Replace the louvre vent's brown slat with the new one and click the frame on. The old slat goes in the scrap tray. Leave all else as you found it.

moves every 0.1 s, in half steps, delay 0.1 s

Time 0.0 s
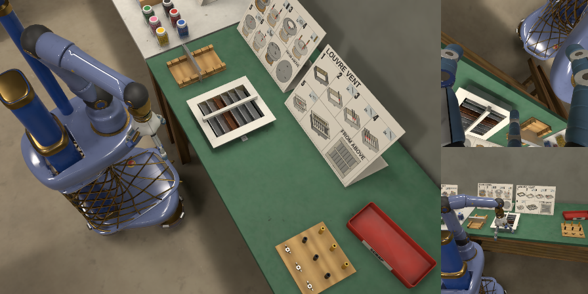C560 R432787423500600500442500582142t500418647i571541647m429541647e361706459

hold
R500496500
R500486500e500486500
R500472500e500468500
R500460500e500458500
R500450500e497458500
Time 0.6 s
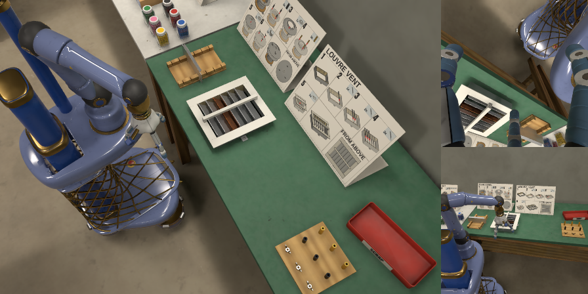C560 R432783422500600500442500582142t500418647i571541647m429541647e361703459

R500448500e497460500
R500456500e500460500
R500458500e500460500
R500458500e500460500
R500460500e500460500
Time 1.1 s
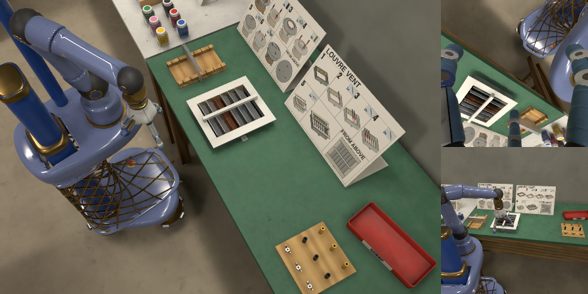C560 R432770423500600500442500582142t500418647i571541647m429541647e360691459

R500460500e500460500
R500462500e500460500
R500462500e500460500
R500462500e501460501
R500468500e503460500
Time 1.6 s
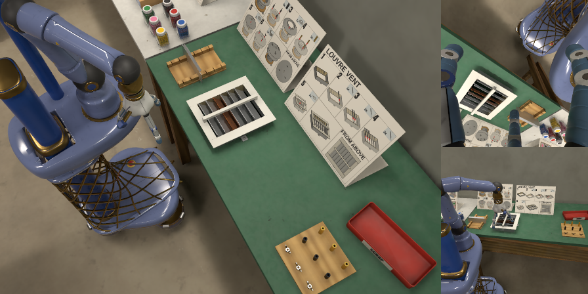C560 R432758422500600500442500582142t500418647i571541647m429541647e361678459

R501480501e506466500
hold
R500500500
hold
hold
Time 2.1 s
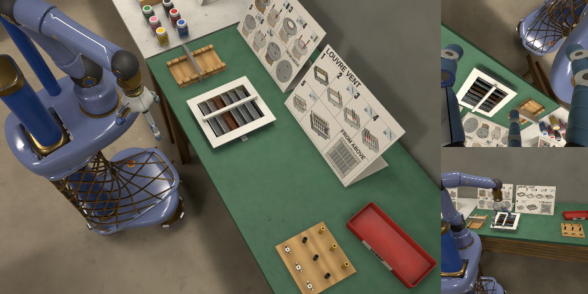C560 R432755423500600500442500582142t500418647i571541647m429541647e361674459

hold
R513506510
R529516522499502499500t500503500i498499500m502499500
R548528537497504497500t500508500i493496500m507496500
R562536548497504497500t500512500i490494500m510494500
R574542556497506497500t500511500i490495500m509495500
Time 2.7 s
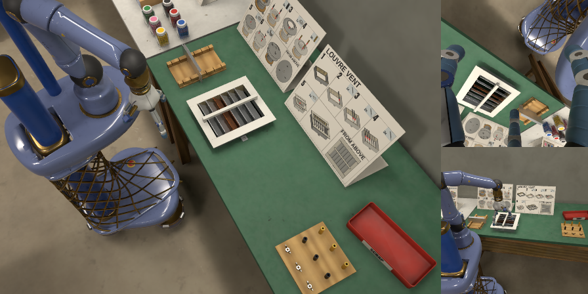C560 R438759427501600498443502582141t500422647i568539647m432539647e367673461

R581544560496506496500t500508500i491495500m509495500
R580544561496504496500t500506500i491495500m509495500
R580546561496504496500t500504500i491495500m509495500
R581546560496506496500t500505500i491495500m509495500
R581546560497506494500t500507500i491494500m509495500
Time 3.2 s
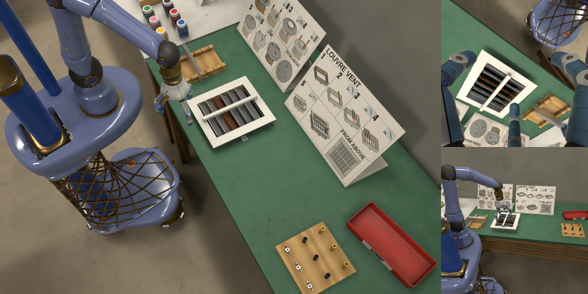C560 R459772444502600494447506585108t500436647i553531647m447531647e390672473

R581546560496506493500t500508500i491494500m509494500
R581546560494506495500t500508500i490494500m509494500
R581546560496506496500t500508500i490494500m510494500
R582546558497504494500t500508500i490494500m510494500
R578544557497504494500t500508500i489494500m511494500
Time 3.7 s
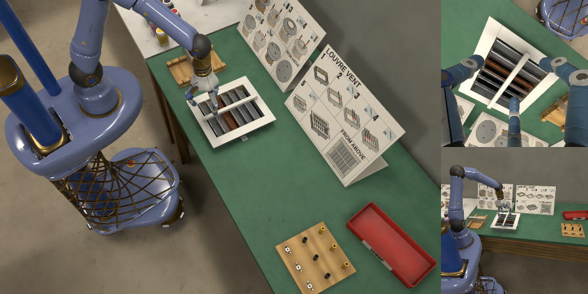C560 R484786462504599489453512587077t500448647i538521647m462522647e417683490

R571540553498504496500t500510500i489494500m511494500e555548544
R555530541498504496500t500512499i489494499m512494499e542540534
R538518527t500512499i495497499m506497499
R519508512t500513500i495497500m505497500
R504502504t500512500
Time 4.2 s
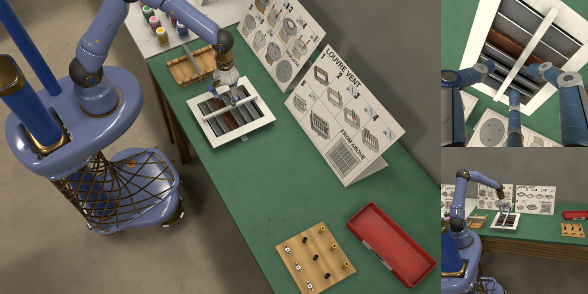C560 R499794473506599487456515588047t500463646i524514647m476514647e426692497

Rt500502499i494497498m506496498
R500498500t500511495i483491492m517490492
Rt500501499i498499499m502499499
Rt500509498i493496497m507496497
R499510501t500512497i490494495m510494495
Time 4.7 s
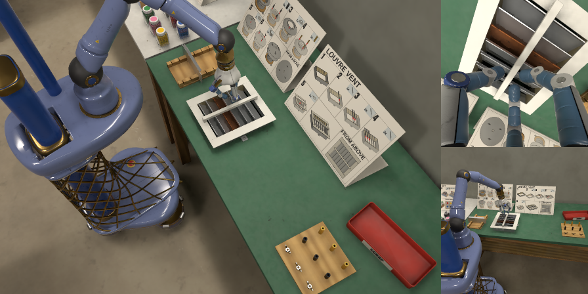C560 R499795474507599487456515588019t500477644i513508642m487507642e427692498

R497528503t500498502i508504503m493504503
R499546504497500500500i511506505
R497564506
R497566506
R499554501
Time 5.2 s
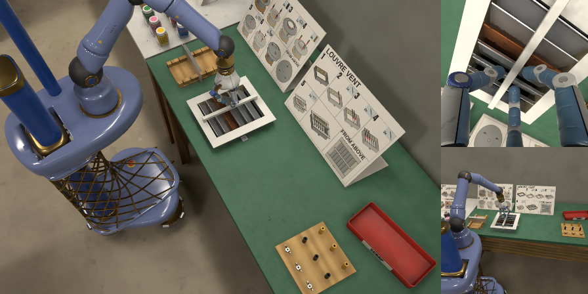C560 R499805475506599486456516588031t500475646i520512646m480511646e431696499

R499534501
R499514501
R500502500
hold
Rt500505500i495497500m505498500
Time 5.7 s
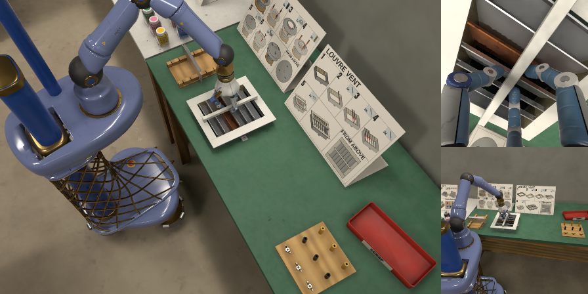C560 R499813475507599486456516588034t500475646i522512647m479512646e434699500

Rt500510500i490495500m509495500
Rt500503499i495497498m505497498
Rt500512495i483490491m516490492
Rt500521488i473484480m527484481
Rt500528484i468481474m532481475
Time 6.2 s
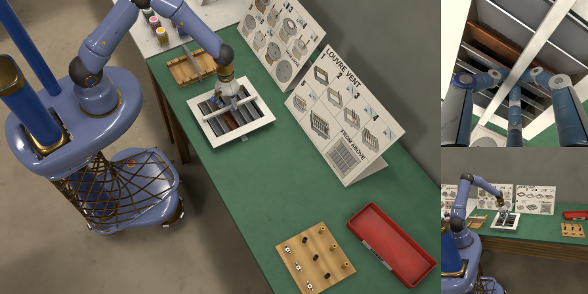C560 R499813475507599486456515588013t500482645i510508644m489508644e434699500

Ri476483479m524483479
Ri478483480
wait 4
R500492500
R500486500
R500482500
R500476500
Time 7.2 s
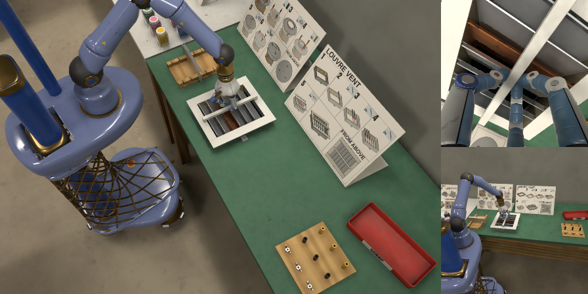C560 R499811475507599486456516588007t500484645i505507641m495507642e433699499

R499474501e489490506
R500466500e485488505
R500458500
R500460500
R500474500
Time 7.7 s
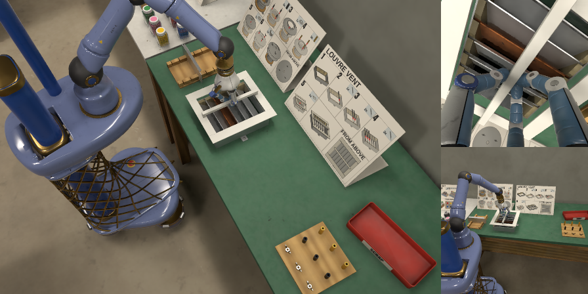C560 R499803475507599486456516588007t500484645i505507641m495507642e430696500

hold
hold
hold
R507498484
R519496463
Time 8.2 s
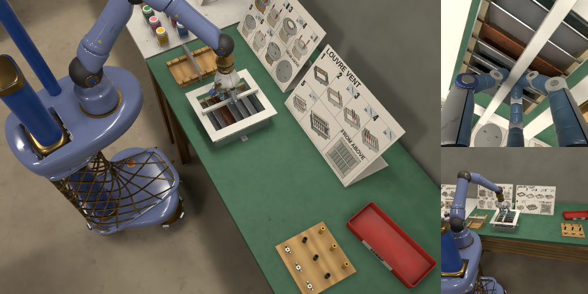C560 R500802474507599486456516588007t500484645i505507641m495507642e430695499

R531496438
R539498418
R544498410e541526456
R545496405500500497500e541530453
R547496404e539534446
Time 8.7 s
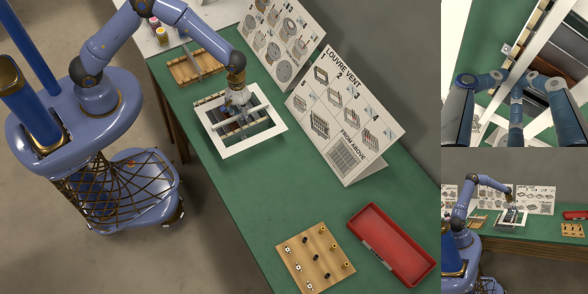C560 R511802452506599486456515588007t500484645i505507641m494507642e440701487

R547498404e539538441
R548498402e539544438
R547498404e536550435
R545504405500500497500e535556428
R544514410e532566428
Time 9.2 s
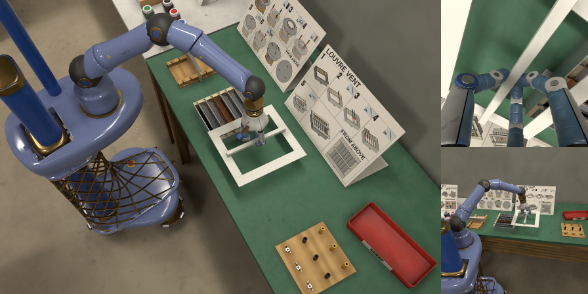C560 R523802428506599486456515588007t500484645i505507641m494507642e449712473

R533544430e528570444
R521572454
R511572480
R504556496
R501538501
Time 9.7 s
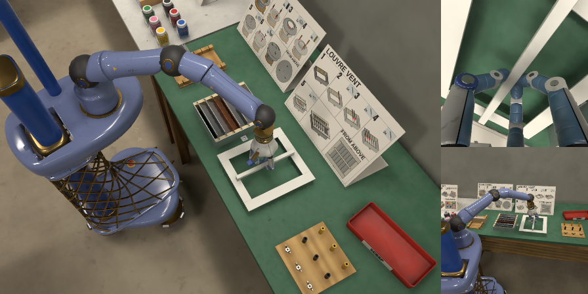C560 R530817414507599487456515588006t500484645i505507641m494507642e456730459

R500526503t500525485i479484481m522484481
R499512501t500518490i486488489m514488488
Rt500503497i503498500m498498499
Rt500493501i515505505m485505504
Rt500491501i517506505m484506505
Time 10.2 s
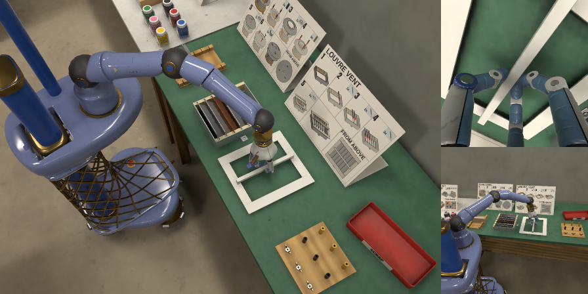C560 R530822414508599486456516588012t500481645i508508642m491508642e457733459

Rt500492502i517506505m485505505
Rt500496501i508503502
Rm498501500
Rt500501500i500499500
Ri499500500
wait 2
R500478500
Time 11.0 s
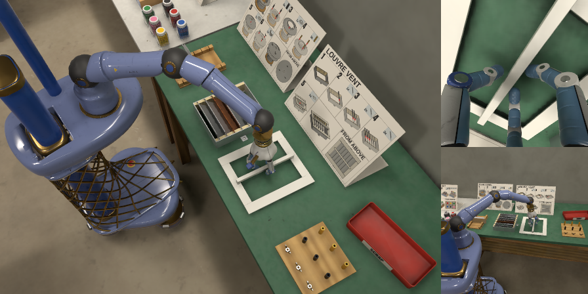C560 R530822414508599486456516588035t500475647i522513647m478513646e457733459

R500456500
R497434506500504500500
R492422514501510501500t500503500i497498500m502499500
R477426536504528501500t500505500i496497500m504498500
R464442559504548501500t500505500i496497500
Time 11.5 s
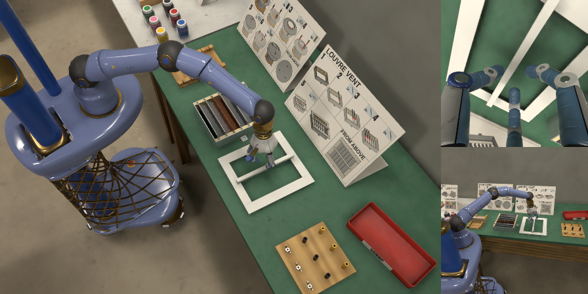C560 R528807416507599486462515591032t500476647i521512647m479512646e454722463

R454464572506558503500i497498500m504498500e482452568
R450486579506562503500t500506498i492496497m506496498
R450496579506562503500t500501500i499500500m501499500
R447498579507564501500
R447500579507564501500i503501501
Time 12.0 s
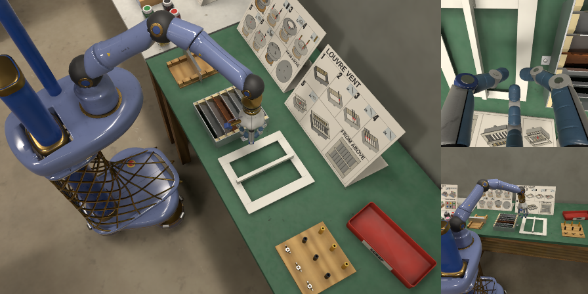C560 R515800437500600490516510598019t500482646i515509646m484509646e447709481

R450500579507564501500
R450500579506564500500e468474560
R449500578506564497500e462474561
R449500578506562497500e459474555
R453500574504558498500
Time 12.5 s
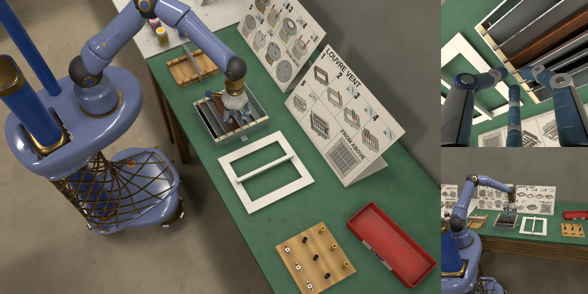C560 R502800457499600496566503575023t500481647i517509647m483510646e439702494

R461500559504546498500
R473500540503532500500
R486500520500518500500
R496502507500506500500
hold
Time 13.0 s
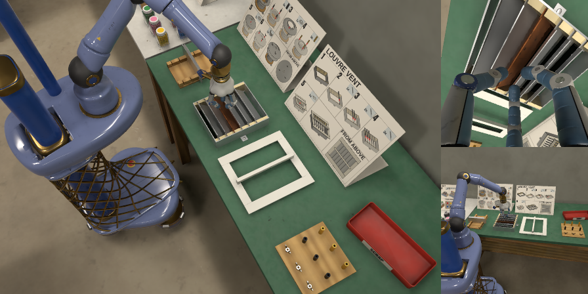C560 R493800471500600499589500545023t500481647i517509647m483510646e430697503

hold
R500516500
R500536500501498501500
R500550500
R501556501503500500500
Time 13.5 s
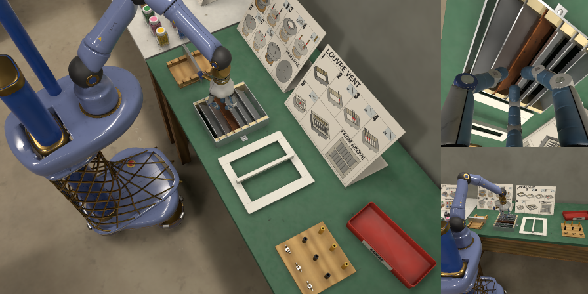C560 R492805471500600500589500545023t500481647i517509647m483510646e432699503

R500548500e521524501
R500532500e514518505
R500516500
hold
hold
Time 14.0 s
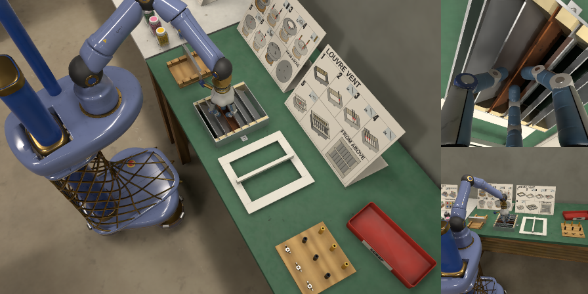C560 R493816471500600501589500545023t500481647i517509647m483510646e437704503

Rt500503500i498499500m502499500
Rt500505500i496498500m504498500
Rt500505500i496498500
Rt500505500i496498500m504498500
Rt500505500i496498500m504498500
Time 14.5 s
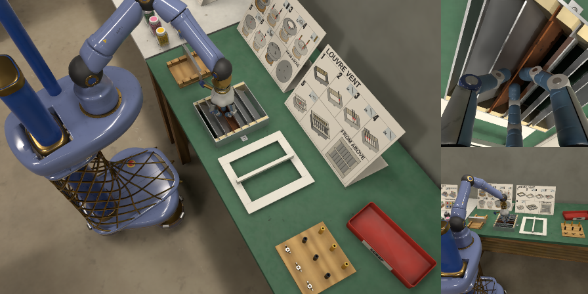C560 R493816471500600501589500545015t500486647i514508647m486508646e437704503

Rt500505500i496498500m504498500
Rt500505500i495497500m504498500
Rt500500499i495497500m504498500
Ri495497499m504497500
Rt500500499i495496499m504497500
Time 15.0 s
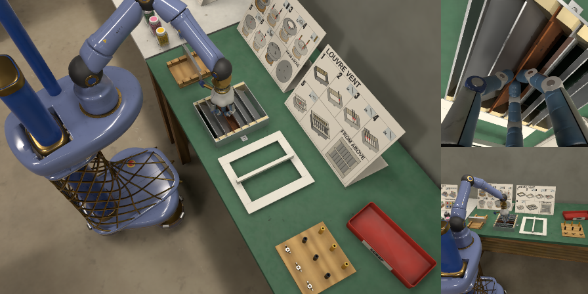C560 R493816471500600501589500545004t500489647i508505647m492505647e437704503

Rm504497500
Rt500504498i495496497m505497497
Rt500511494i488492491m512493491
Rt500516491i481488485m519489485
Rt500516491i480488485m519489486
R497498500
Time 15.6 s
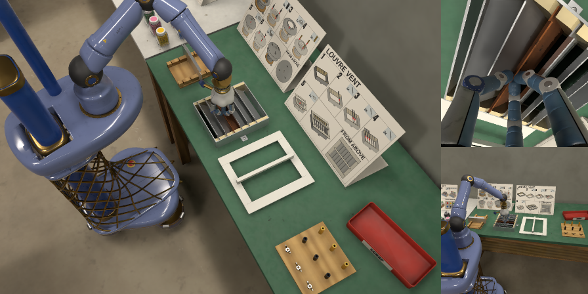C560 R493816471500600501589500545000t500490646i505503646m495503646e437704503

R490492496
R481482491
R473470485
R465462481
R463460481
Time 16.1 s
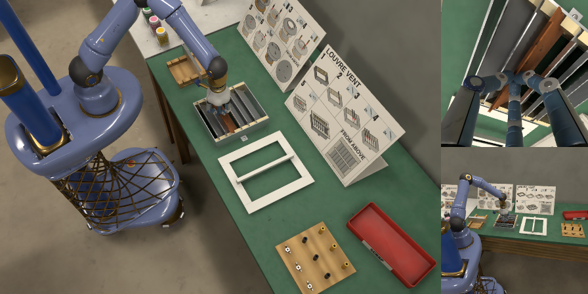C560 R488810469500600501589499545000t500490646i505504646m495503646e434700502

R464458483
R471456487
R484454488
R509460481
R532468469e515510492
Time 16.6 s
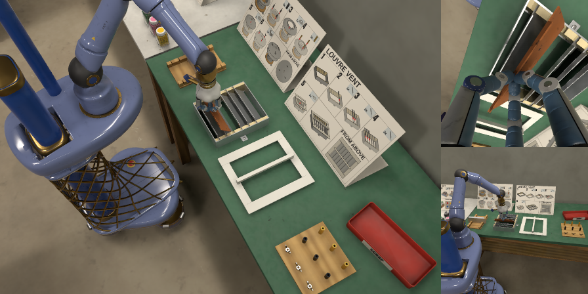C560 R481798464500600501589499545000t500490646i505503646m495503646e424691499

R540482466
R535492472
R519496482
hold
R500500500
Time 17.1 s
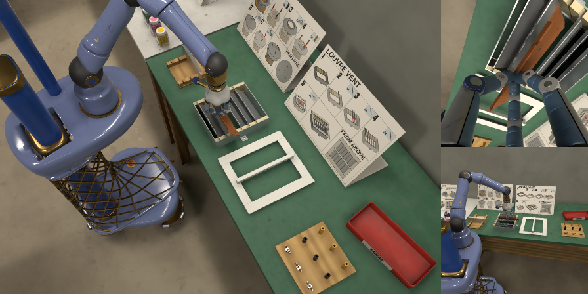C560 R489795457499600501589500545000t500490646i505503646m495503646e430694496

hold
hold
B500497500
B500493499
B500488498
B500483497
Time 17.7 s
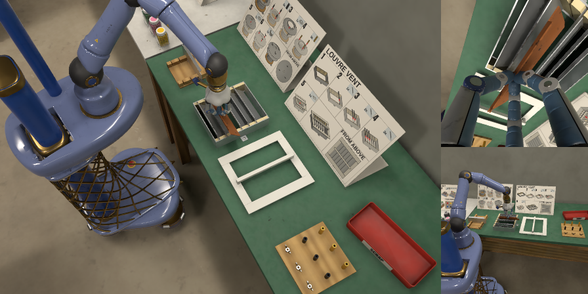C560 R490795456500600501589500545000t500490646i505503646m495503646e431694495

B500478496
B499473496
B499469495
B500465494
B500461494
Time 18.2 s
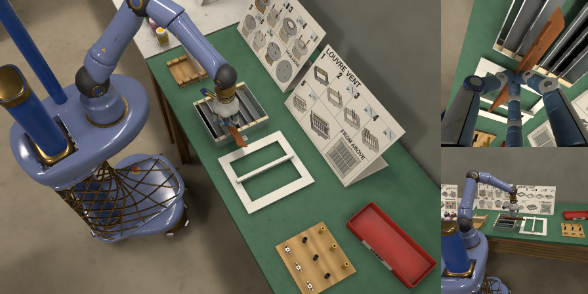C560 R497795443500600501590500544000t500490646i505503646m495503646e439694483

B499458494
B499454493
B499451492
B499449492
B499446492
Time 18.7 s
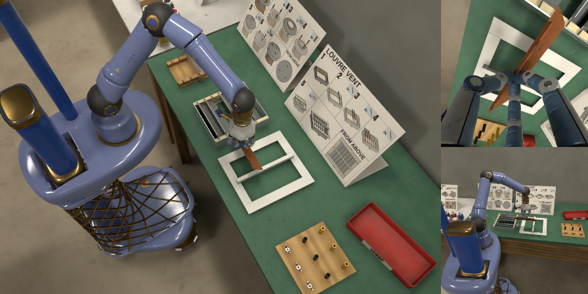C560 R510795420500600501591500541000t500490646i505503646m495503646e453694461

B499445491
B499444491
B499443491
B499443491
B499443491
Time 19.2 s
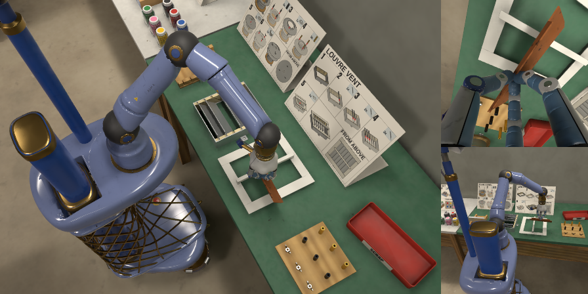C560 R528795386500600501593500538000t500490646i505503646m495503646e473694426

B499444491
B499444491
B499446491
B499448492
B499450493
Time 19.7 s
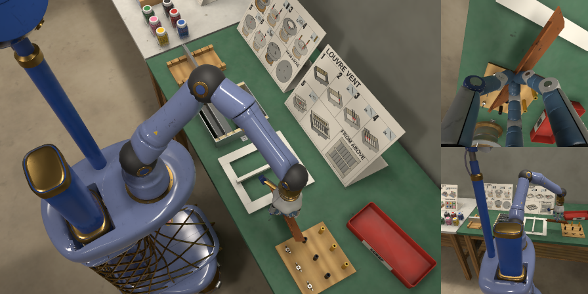C560 R541795358500600501594500535000t500490646i505503646m495503646e486694403

B499453493
B499457493
B499460493
B499464494
B500468495
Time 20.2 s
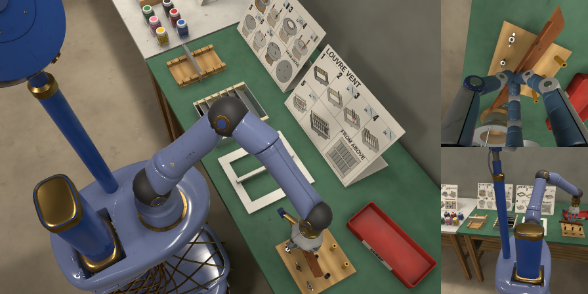C560 R552795332500600501595500532000t500490646i505503646m495503646e499694378

B500472496
B500476496
B500482497
B499487498
B499491499
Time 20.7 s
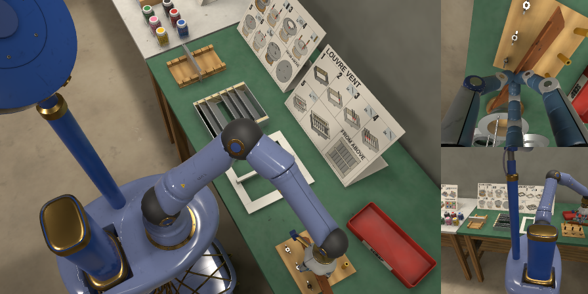C560 R559795316500600501595500531000t500490646i505503646m495503646e506694363

hold
hold
hold
hold
hold
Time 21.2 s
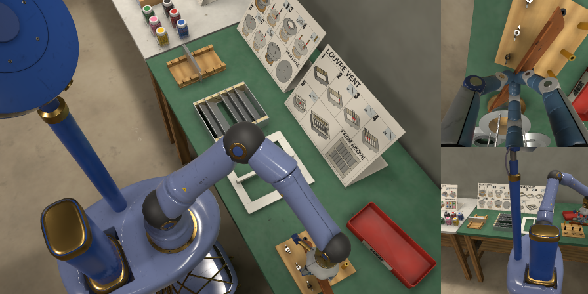C560 R559795315500600501595500531000t500490646i505503646m495503646e507694362

hold
R517498508503498494500
R539498514504494487500
R562498522505490483500
R580500531508488477500
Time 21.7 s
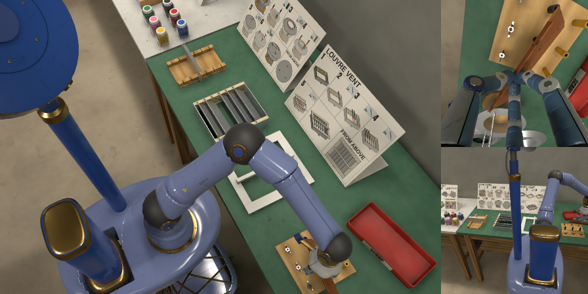C560 R563795316504600503594495533000t500490646i505503646m495503646e507694361

R590506535509486476500
R593512538509484476500e526524486
R595520540511484477500e533532485
R593524538512484476500e535536478
R592528537512484476500e536538473
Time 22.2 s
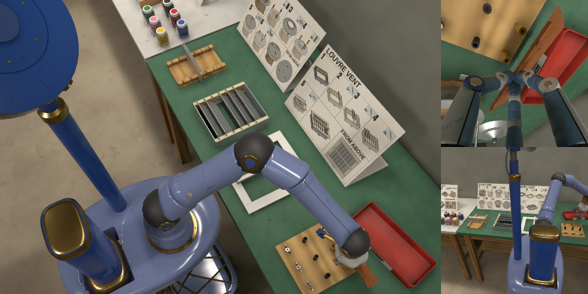C560 R588798327523597513586474544000t500490646i505503646m495503646e513700358

R592528537513484477500e537544472
R587528536513486477500
R577526532512488478500
R557518524509490484500
R537512516507494490500
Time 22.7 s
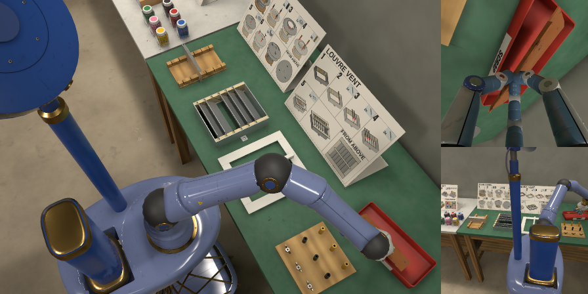C560 R613805338538588528572453551000t500490646i505503646m495503646e524713351

R519506507504498493500
hold
hold
hold
hold
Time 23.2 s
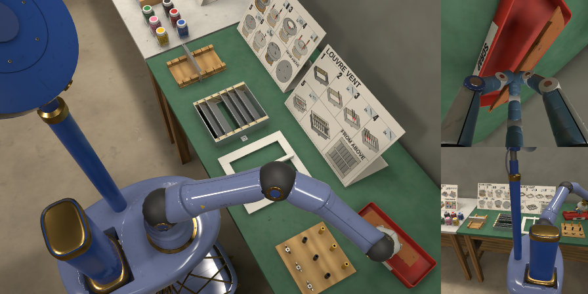C560 R618807340541585532568448551000t500490646i505503646m495503646e526716348

R512520508495500509500
R522542515488498516500
R520554516489498514500
R514550511490500510500t500511494i486491490m514492490
R507528504t500504498i495497497m505497497
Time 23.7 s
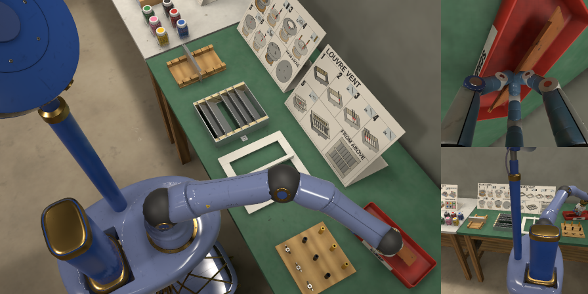C560 R621816342532591526572459555000t500490646i505503646m495503646e530726351

Rt500499500i501500500m499500500
R499500501500500500500t500499500i501501500m499501500
Rt500499500i501501500m499501500
Rt500498499i502501499m498501499
Rt500495500i506503500m494503500
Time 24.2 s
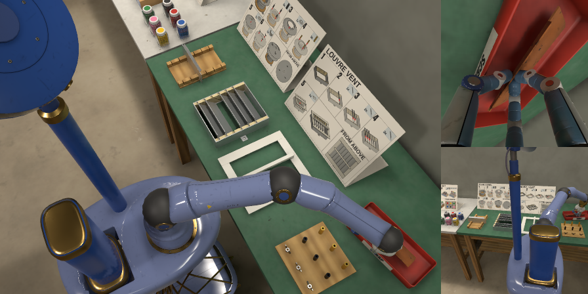C560 R622819343531592524573461556004t500488647i507505647m492505646e531730352

Rt500493500i507504500m494503500
Rt500496501m495503501
Rt500499500
Rt500501500
Rt500501500m499501500
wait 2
R493476493504500496500
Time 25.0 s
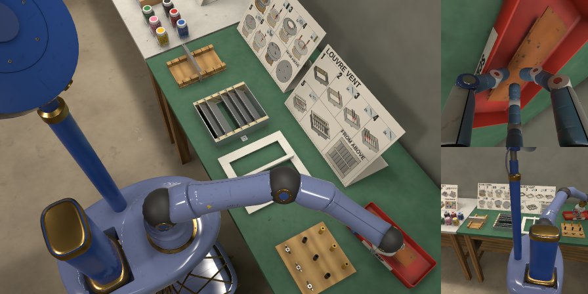C560 R622819343531592524573461556017t500483646i514509646m486508646e531730352

R483452489508500488500
R467434497508502488500e468424505
R452430513505502494500e457418520
R438446543497502506500e455426545
R428470567488502519500e456446574
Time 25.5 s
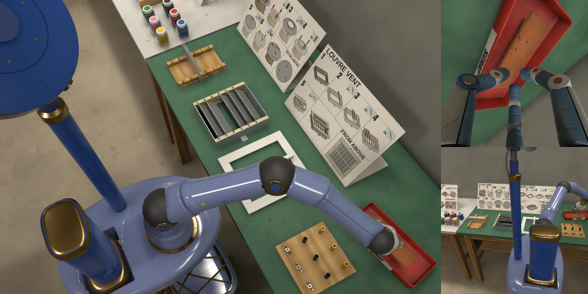C560 R615806343538588529570452553018t500483646i514509646m486509646e524714353

R426484582482504525500e459464585
R426488584482504527500e457476586
R426490582482504527500e459484582
R426492582482504527500e459492579
R425492583482504527500
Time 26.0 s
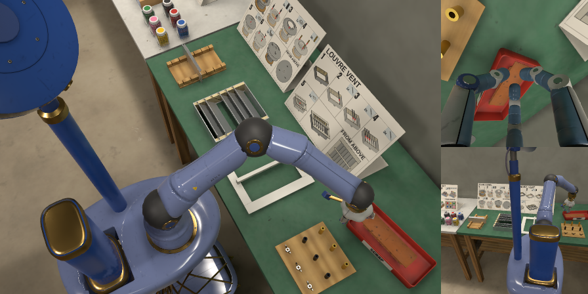C560 R594801363521597515579474555018t500483646i514509646m486509646e512703374

R425494583482504527500
R425496583481504529500
R425498583481504529500
R426500582484504529500e471522557
R426500582484504529500
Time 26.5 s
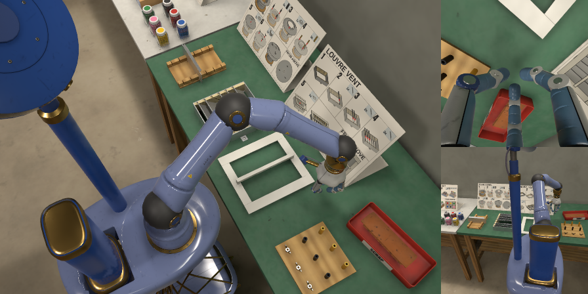C560 R572799385497600498584504554018t500483646i514509646m486509646e500703391

R426502582482504527500
R425502583484504529500t500497500i503501500m498501500
R425502583484506529500
R426504582485506527500i502501500e487538540
R425504583485504527500e491542538
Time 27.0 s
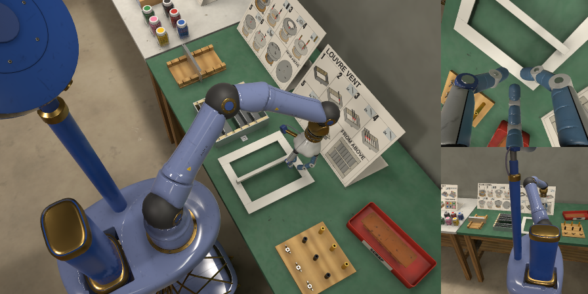C560 R550799407472595484582533547021t500481646i516509646m484509646e494710404

R425504583487504529500e495544534
R426506582487506529500
R426506582485506530500
R427506577487504529500
R436506568488504524500
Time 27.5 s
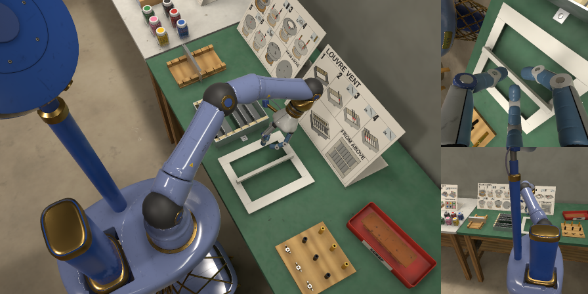C560 R527800431446579472571561537023t500480646i517510646m484510646e493724414

R452506551492504517500
R470504532496502513500
R484502517497502509500
hold
hold
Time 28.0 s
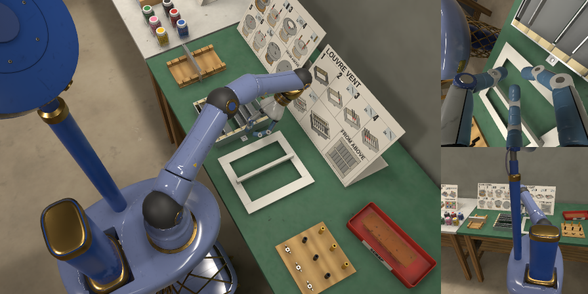C560 R517801441437571468563571531023t500480646i517510646m484510646e494731416

hold
B500501500
B500504500
B500509500
B500515500
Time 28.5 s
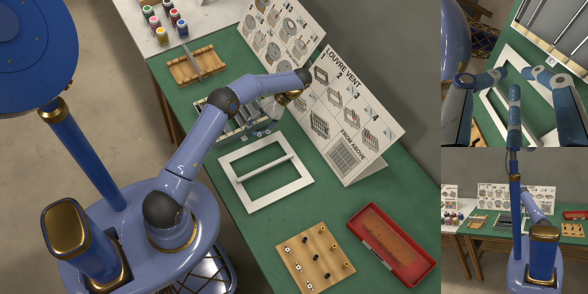C560 R516801442436570469563571531023t500480646i517510646m484510646e493731418

B500520500
B500524500
B500528501
B500532501
B500536500
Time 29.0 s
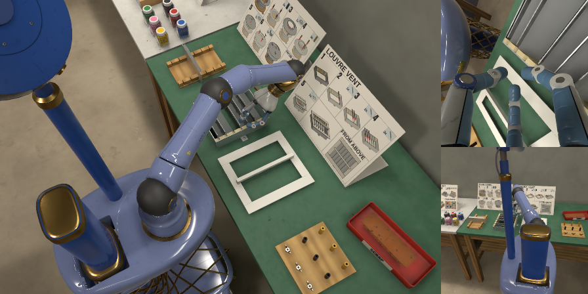C560 R511801452436570468563571531023t500480646i517510646m484510646e488731427

B500540500
B500543501
B500546501
B500548501
B500550501
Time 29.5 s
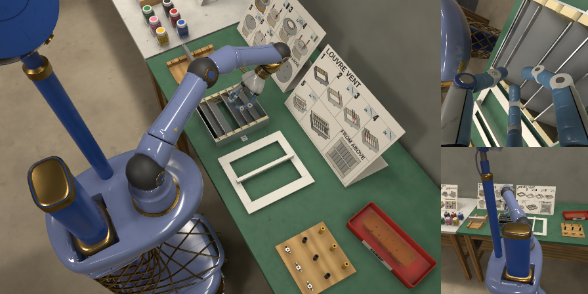C560 R499801475437570468563571531023t500480646i517510646m484510646e475731453

B500551500
B500552500
B500552501
B500552501
B500551501
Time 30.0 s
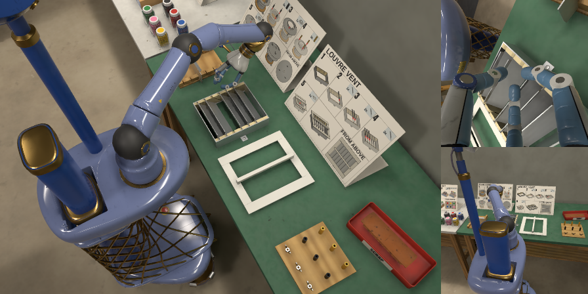C560 R486801501437570468563571532023t500480646i517510646m484510646e462731479

B500549501
B500548500
B500546500
B500544501
B500541501
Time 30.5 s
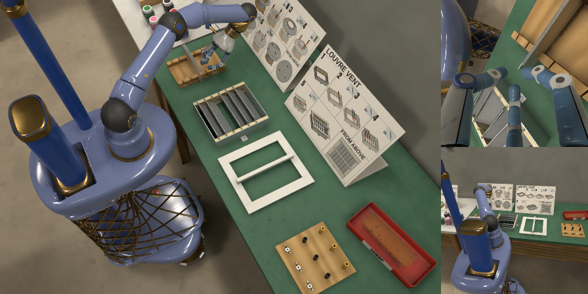C560 R475801523437570468563571532023t500480646i517510646m484510646e452731498

B500537501
B500533500
B500529500
B500525500
B500521500
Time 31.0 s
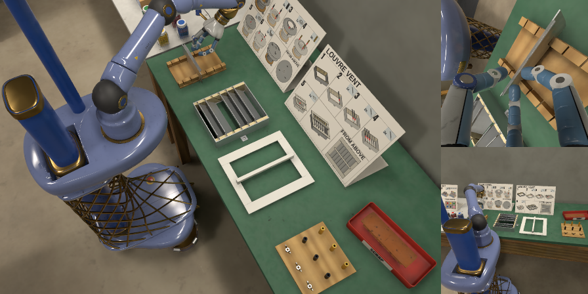C560 R465801541437570468563571532023t500480646i517510646m484510646e443731516

B500515501
B500510500
B500506500
hold
hold
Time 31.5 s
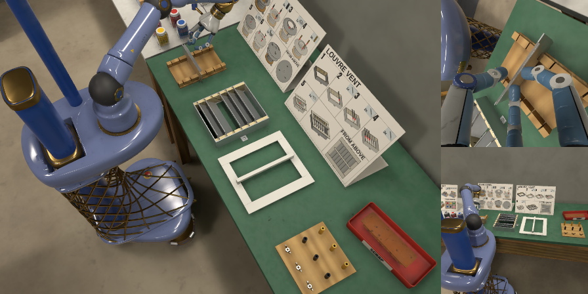C560 R462801547437570468563571532023t500480646i517510646m484510646e439731523

hold
R500514492
R499530483
R497536480499500499500
R494538480
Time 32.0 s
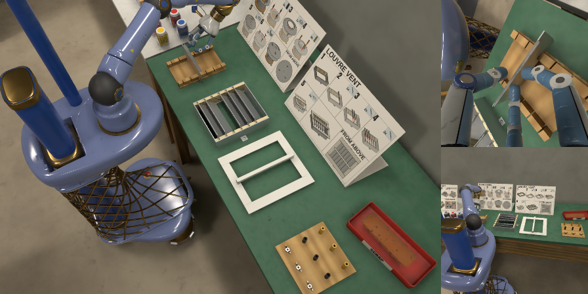C560 R462804546437570468563571532023t500480646i517510646m484510646e439731523

R488532483
R486522489
R491510495
hold
hold
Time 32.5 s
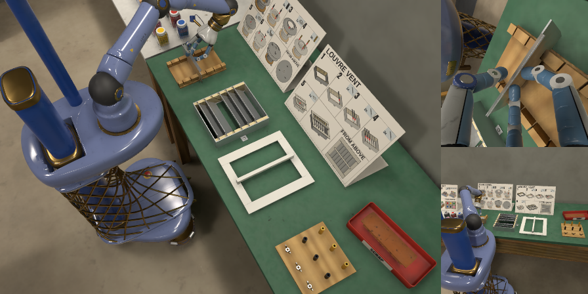C560 R459812542437570467563571531023t500480646i517510646m484510646e437731524

Rt500503500i498499500m502499500
Rt500505500i496498500m504498500
hold
Rt500505500i496498500m504497500
Rt500505500i496497500m504497500
Rt500505500i496497500m504497500
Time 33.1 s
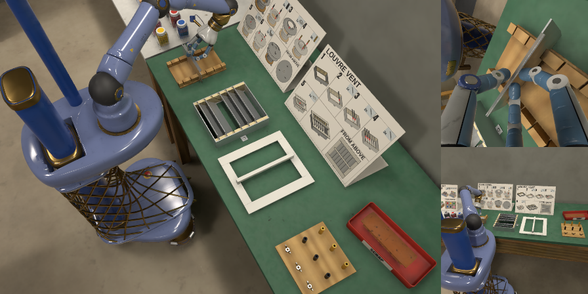C560 R459812542437571467563571531012t500486647i513508647m488507647e437731524

Rt500505500i496497500m504498500
Rt500500499i496498500m504497500
R499500501i495497500m505497500
Rt500500499
R500500500t500504499i496498498m504497498
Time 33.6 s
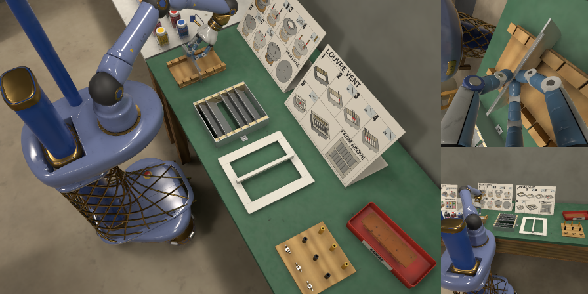C560 R459812542437571467563571531004t500487647i507504647m493505647e437731524

Rt500511495i490494492m511493492
Rt500516491i483490486m518489486
Rt500517491i481489486m519489485
Ri482490487
R499496499
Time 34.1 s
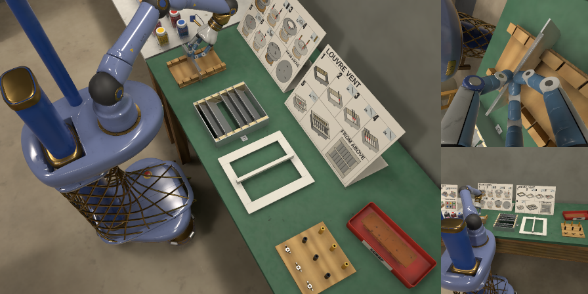C560 R459812542437571467563571531000t500489646i506503645m495503646e437731524

R499476499
R500454497501500499500
R502440480505500489500
R506436462511500480500e451412482
R507446449512500476500
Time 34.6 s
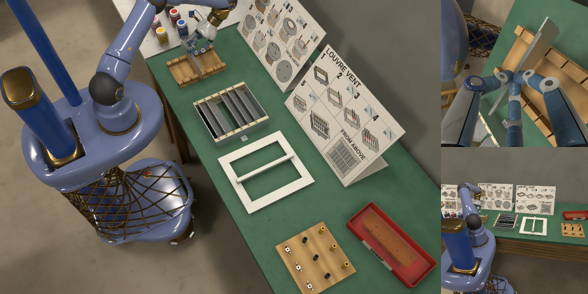C560 R460802539442575470568566534000t500490646i506503645m495503645e431717521

R507464449511498474500
R505482469507498484500
hold
hold
R500498500
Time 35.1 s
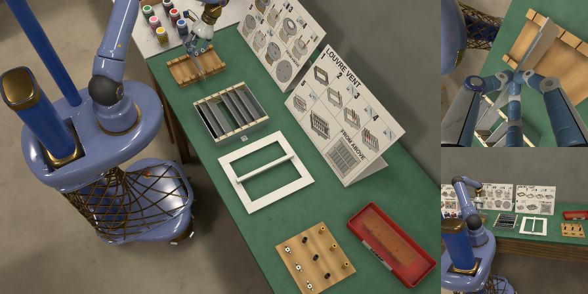C560 R461795531453585476576553538000t500490646i506503645m495503645e425707517

R500498494500500497500
R502500480503500494500
R507498460504500490500
R512496432507500484500
R513498410508500480500
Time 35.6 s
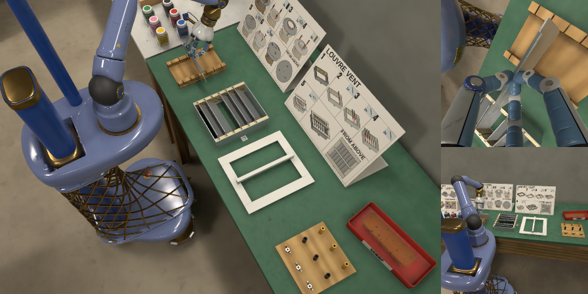C560 R463796527457587478578549539000t500490646i506503645m495503645e423703515

R517498398511502477500e476444450
R517498395511502474500e477446446
R516498392511502474500e481446438
R516498392511500474500e485452434
R518500391508500474500
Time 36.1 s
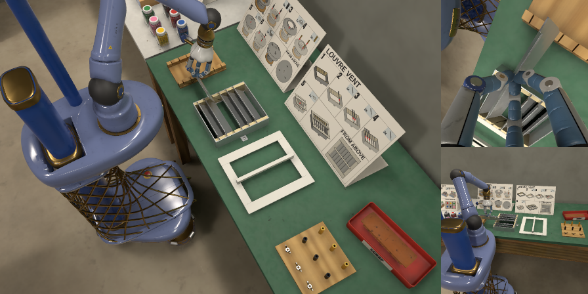C560 R468796500476596489587527542000t500490646i506503645m495503645e418688500

R516500392508502474500
R518500393509502473500
R521504402509502476500
R526516437505500483500
R530524474501500490500
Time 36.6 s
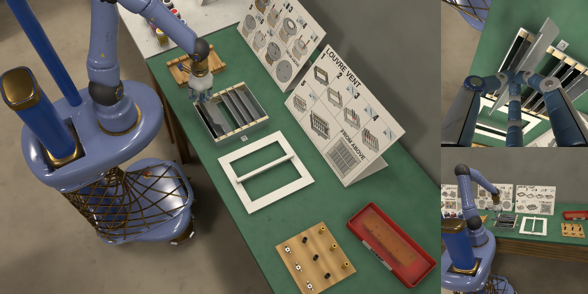C560 R474797471499600499591501542000t500490646i506503645m495503645e417678479

R521516492
R507504498
hold
hold
R506512503498502496500
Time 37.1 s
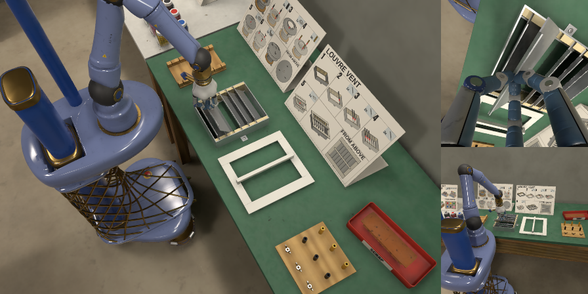C560 R478800467503600500591497542000t500490646i506503645m495503645e421679480

R513522504498502493500
R517522508
R519520509
R523524511e530522523
R529530513
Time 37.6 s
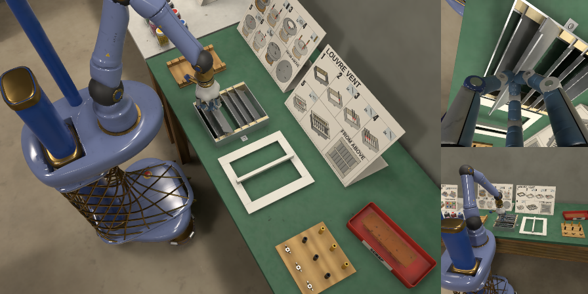C560 R482805469506600499591495541000t500490646i506503645m495503645e426682483

R532532516
R533532515
R526528511
R517520508t500512494i486492491m513492491
R507508504t500504498i495497497m505497497
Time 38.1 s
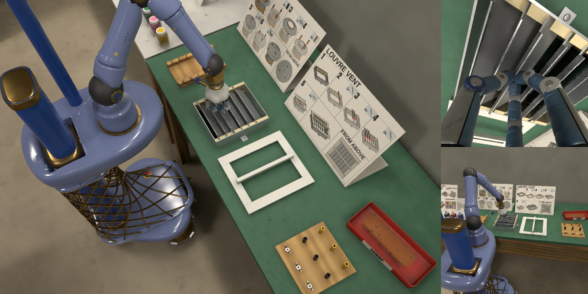C560 R490814473506600499591495541000t500490646i506503645m495503645e436690489

Rt500499500i501500500m499500500
Rt500499500i501501500m499501500
Rt500498500i501501500m499501500
Rt500498499i502501499m498501499
Rt500495500i505503500m494503500
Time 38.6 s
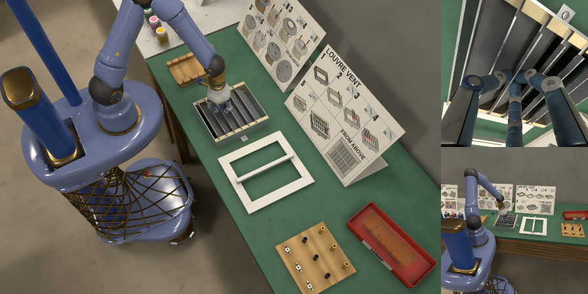C560 R491815474507600500591494541005t500487647i508505646m493505646e437691489

Rt500494500i507504500m492504500
R501500499m492503501
Rt500498500i504502501
R500500500
hold
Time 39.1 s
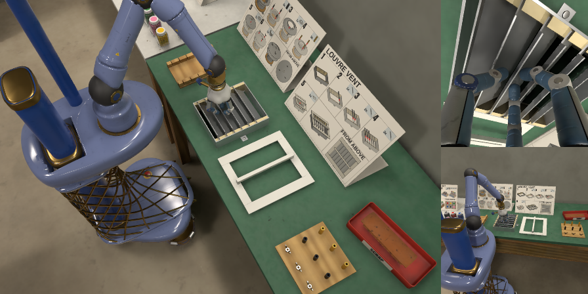C560 R491815474507600500591494541020t500481647i515509646m484509647e437691489

Ri501501500
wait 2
R500480500
R503458497500498500500
R512444484500486503500
R524442465499472504500t500497500i503501500m498502500
R536462444497456506500t500493500i506503500m494504500e519498471
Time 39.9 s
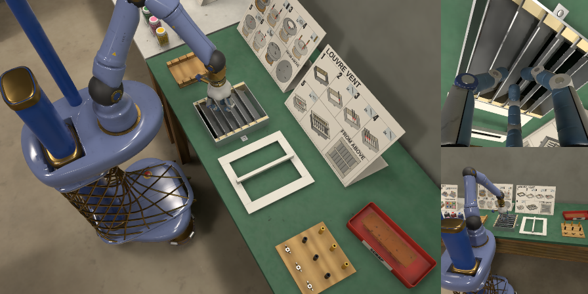C560 R492807472506600500589495545021t500482647i516509646m484509647e433687487

R547486429496446507500e547514470
R551498425496440507500e557520466
R550502423496440507500
R549502422493440504500
R550502423494440503500
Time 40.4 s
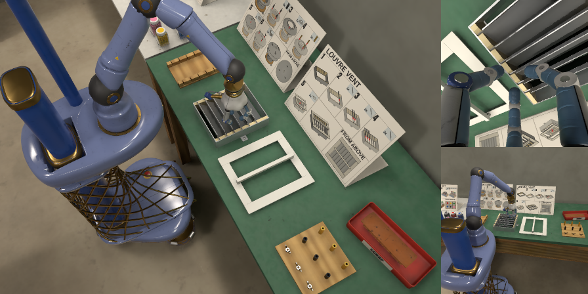C560 R505802453500600498556502583034t500475647i522512646m478513647e445690478

R549502425494440503500
R550502423493440502500
R549502425492440500500e534526464
R549504425490440499500
R546502428491442497500
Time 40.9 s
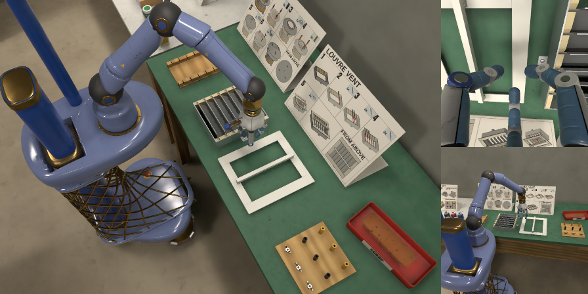C560 R519803432500600491500509600035t500475647i522512646m478513647e456697465

R543502431494446497500
R535502445494458497500
R526500464494470497500
R512500484497484497500
R503500494
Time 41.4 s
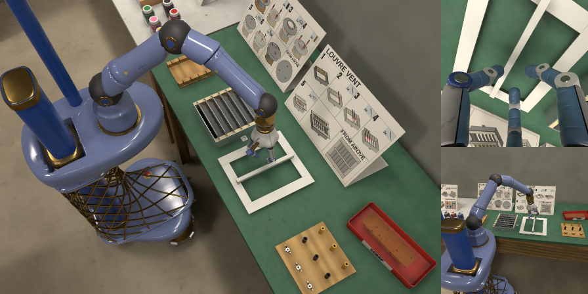C560 R530804415505599486457515589035t500475647i522512646m478513647e462702454

hold
hold
hold
hold
R500518500
R499538499
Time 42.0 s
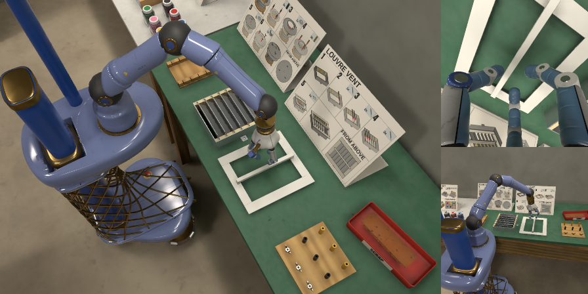C560 R530804414506599486456515588035t500475647i522512646m478513647e462702454

R500556497500502500500
R500566497e524532501
R499558499e521530501
R499544499e514522500
R499524499
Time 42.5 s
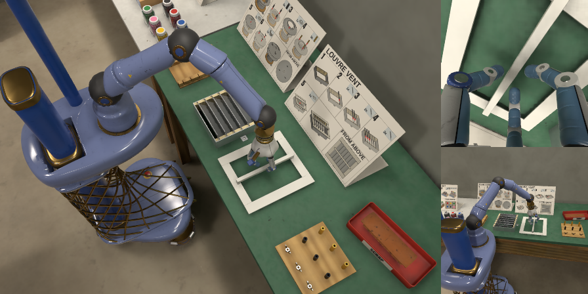C560 R530818414506599486456515589035t500475647i522512646m478513647e467709453

hold
hold
Rt500503500i498499500m502499500
Rt500509500i493496500m507496500
Rt500505500i497498500m503498500
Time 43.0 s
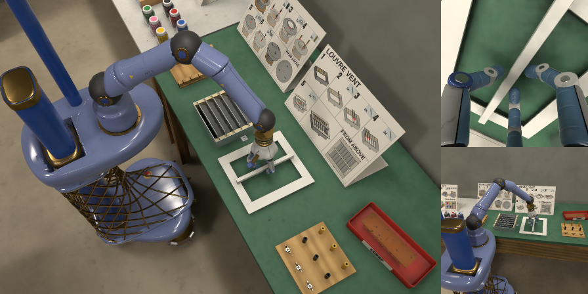C560 R530821414506599486456515589030t500478647i520511646m480512647e468711453

Rt500508497i489494496m511494496
Rt500517491i478488487m522487487
Rt500526485i469482477m531482477
Rt500527484i474483478m526483478
Rt500527484i478484481m522484481
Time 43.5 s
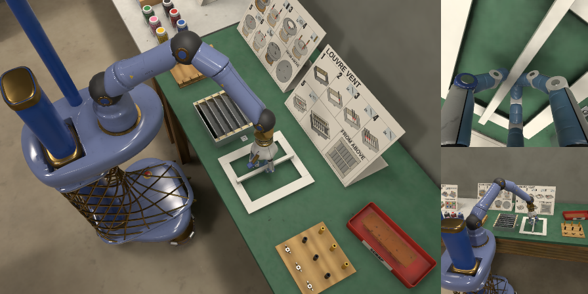C560 R530822414506599486456515589007t500483645i506507641m495507641e469711453

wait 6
R499494501
hold
hold
hold
R500480500
R500460500
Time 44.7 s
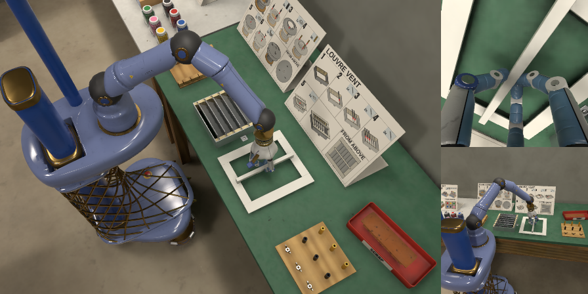C560 R530821414506599486456515589007t500484645i505507641m495507641e468711453

R499438501
R496420507
R487418529
R473430555
R464458576500500500500
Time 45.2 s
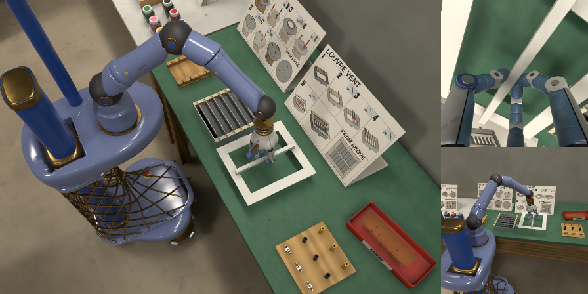C560 R528803418507599486456515589007t500484645i505507641m495507642e458698458

R456484590e456464552
R453496596e458470554
R453496596e459474547
R455498595e457476542
R453498593e457480540
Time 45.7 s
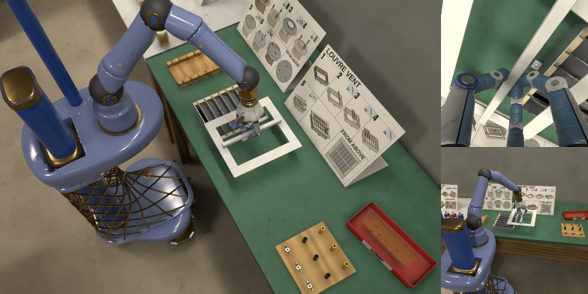C560 R517799441507599486457516589007t500484645i505507641m495507642e449691469

R452498595501498501500e459482538
R453498593
R456500590
R459506585
R471518560
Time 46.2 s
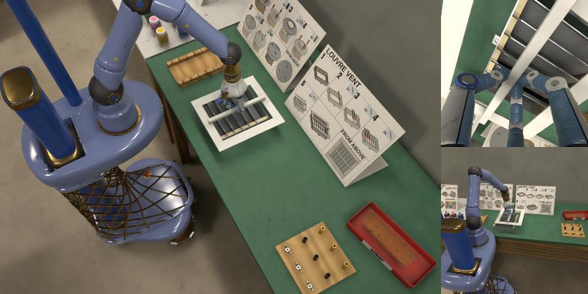C560 R504800467507599487456515588007t500484645i505507641m495507642e437686479

R483526533
R493518513
hold
hold
R500496500
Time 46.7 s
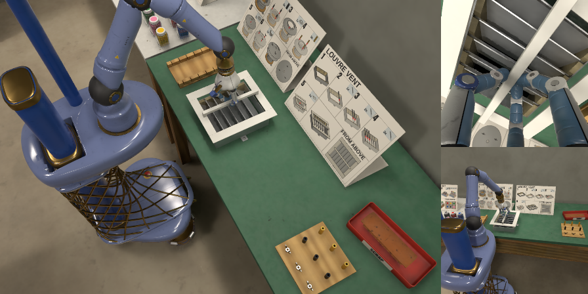C560 R499804476507599487456515588007t500484645i505507641m495507642e436687483

hold
R500498500
hold
R500498500
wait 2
R497512497499498499500
R496528496497498497500
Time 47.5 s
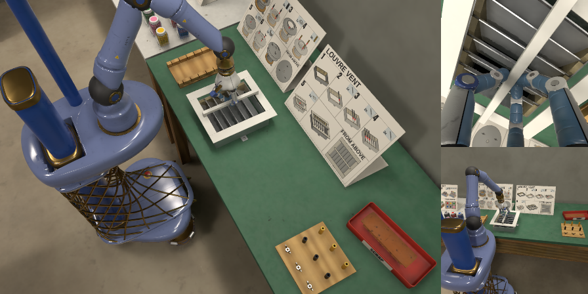C560 R499805476507599487456515588007t500484645i505507641m495507642e436687483

R496530496
R497526497
R499522499
R500516500
R500510500
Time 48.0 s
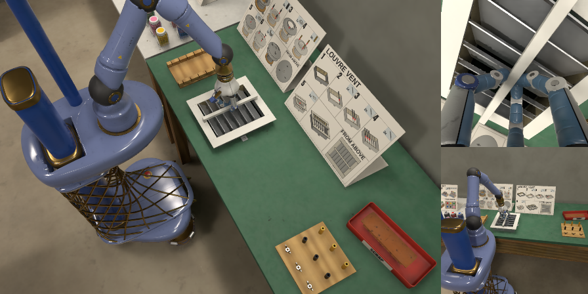C560 R499813475508599486455516588007t500484645i505507641m495507641e440690485

R500508500499500501500
hold
hold
R499498499500500500500
R500490500
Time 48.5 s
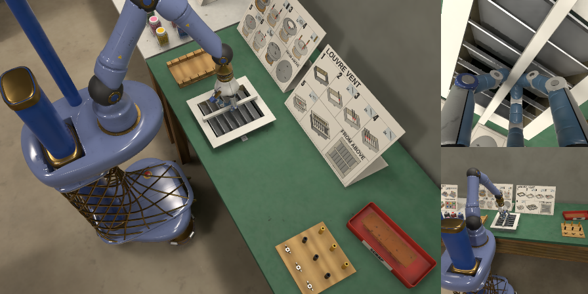C560 R499813475508599485455517588007t500484645i505507641m495507641e440690485

R500490500
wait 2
R500496500t500523486i481485483m519485483
R500498500t500510494i495493495m505493495
Rt500494500i512503503m488503503
Rt500489501i519507505m482507505
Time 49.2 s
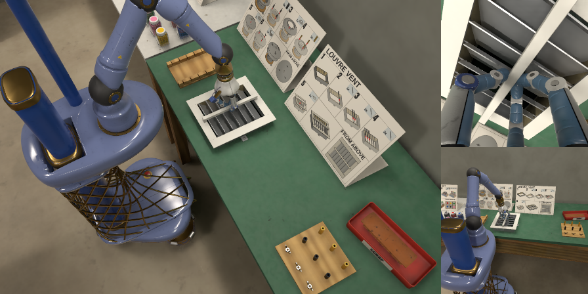C560 R499812475508599485455517588007t500483645i505507642m495507642e440690485

Rt500488501i520508505m479508505
R499498499t500492501i516506503m484506503
R499482499t500498501i505502501m495502501
R496460499501500501500t500498500i503501500m498501500e474482492
R483438492506500503500t500492500i505503500m495503500
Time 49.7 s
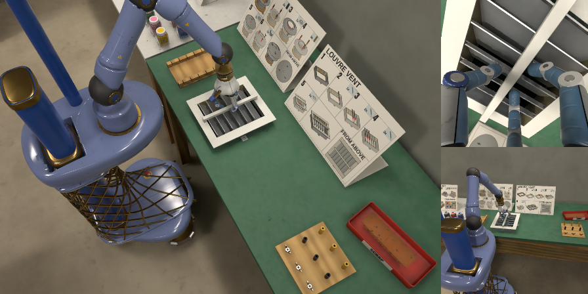C560 R499811475508599485455517588044t500471646i526515647m473515647e438689485

R468428484510500507500t500491500i507504500m493504500
R458428477513500510500
R453436475516500509500i503502500m497502500
R457450479513500510500
R468464484509500508500
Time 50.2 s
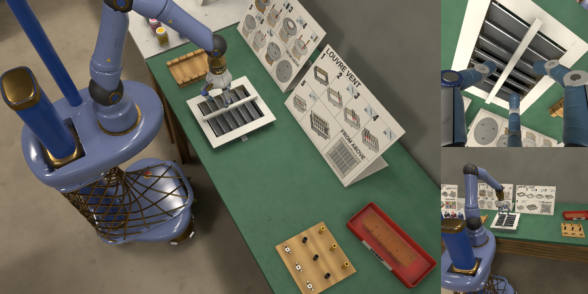C560 R490792471503600495454505589059t500462647i533519647m467519647e425678471

R486482492
R497494497
hold
hold
hold
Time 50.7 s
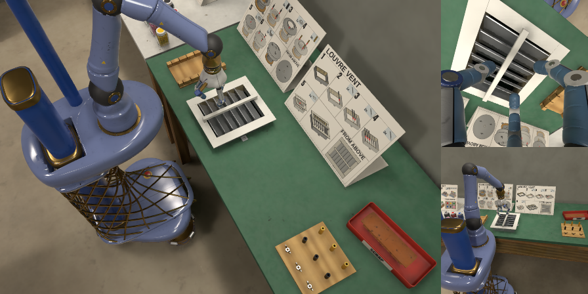C560 R486787469500600499454501589060t500462647i533519647m467519647e421676467

hold
hold
hold
hold
hold
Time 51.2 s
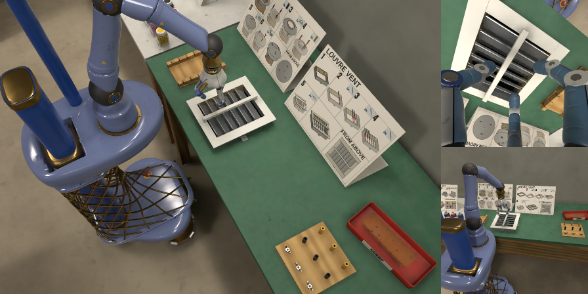C560 R485787469500600499454500589060t500462647i533519647m467519647e421676467

hold
hold
hold
hold
hold
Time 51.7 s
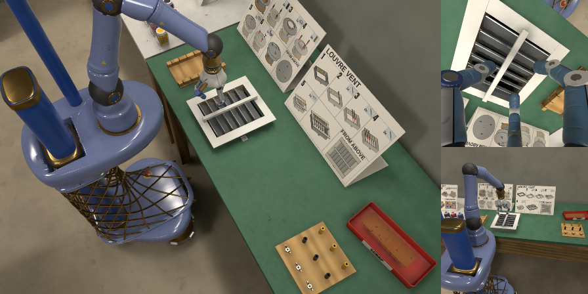C560 R485787469500600499454501589060t500462647i533519647m467519647e421676467

done
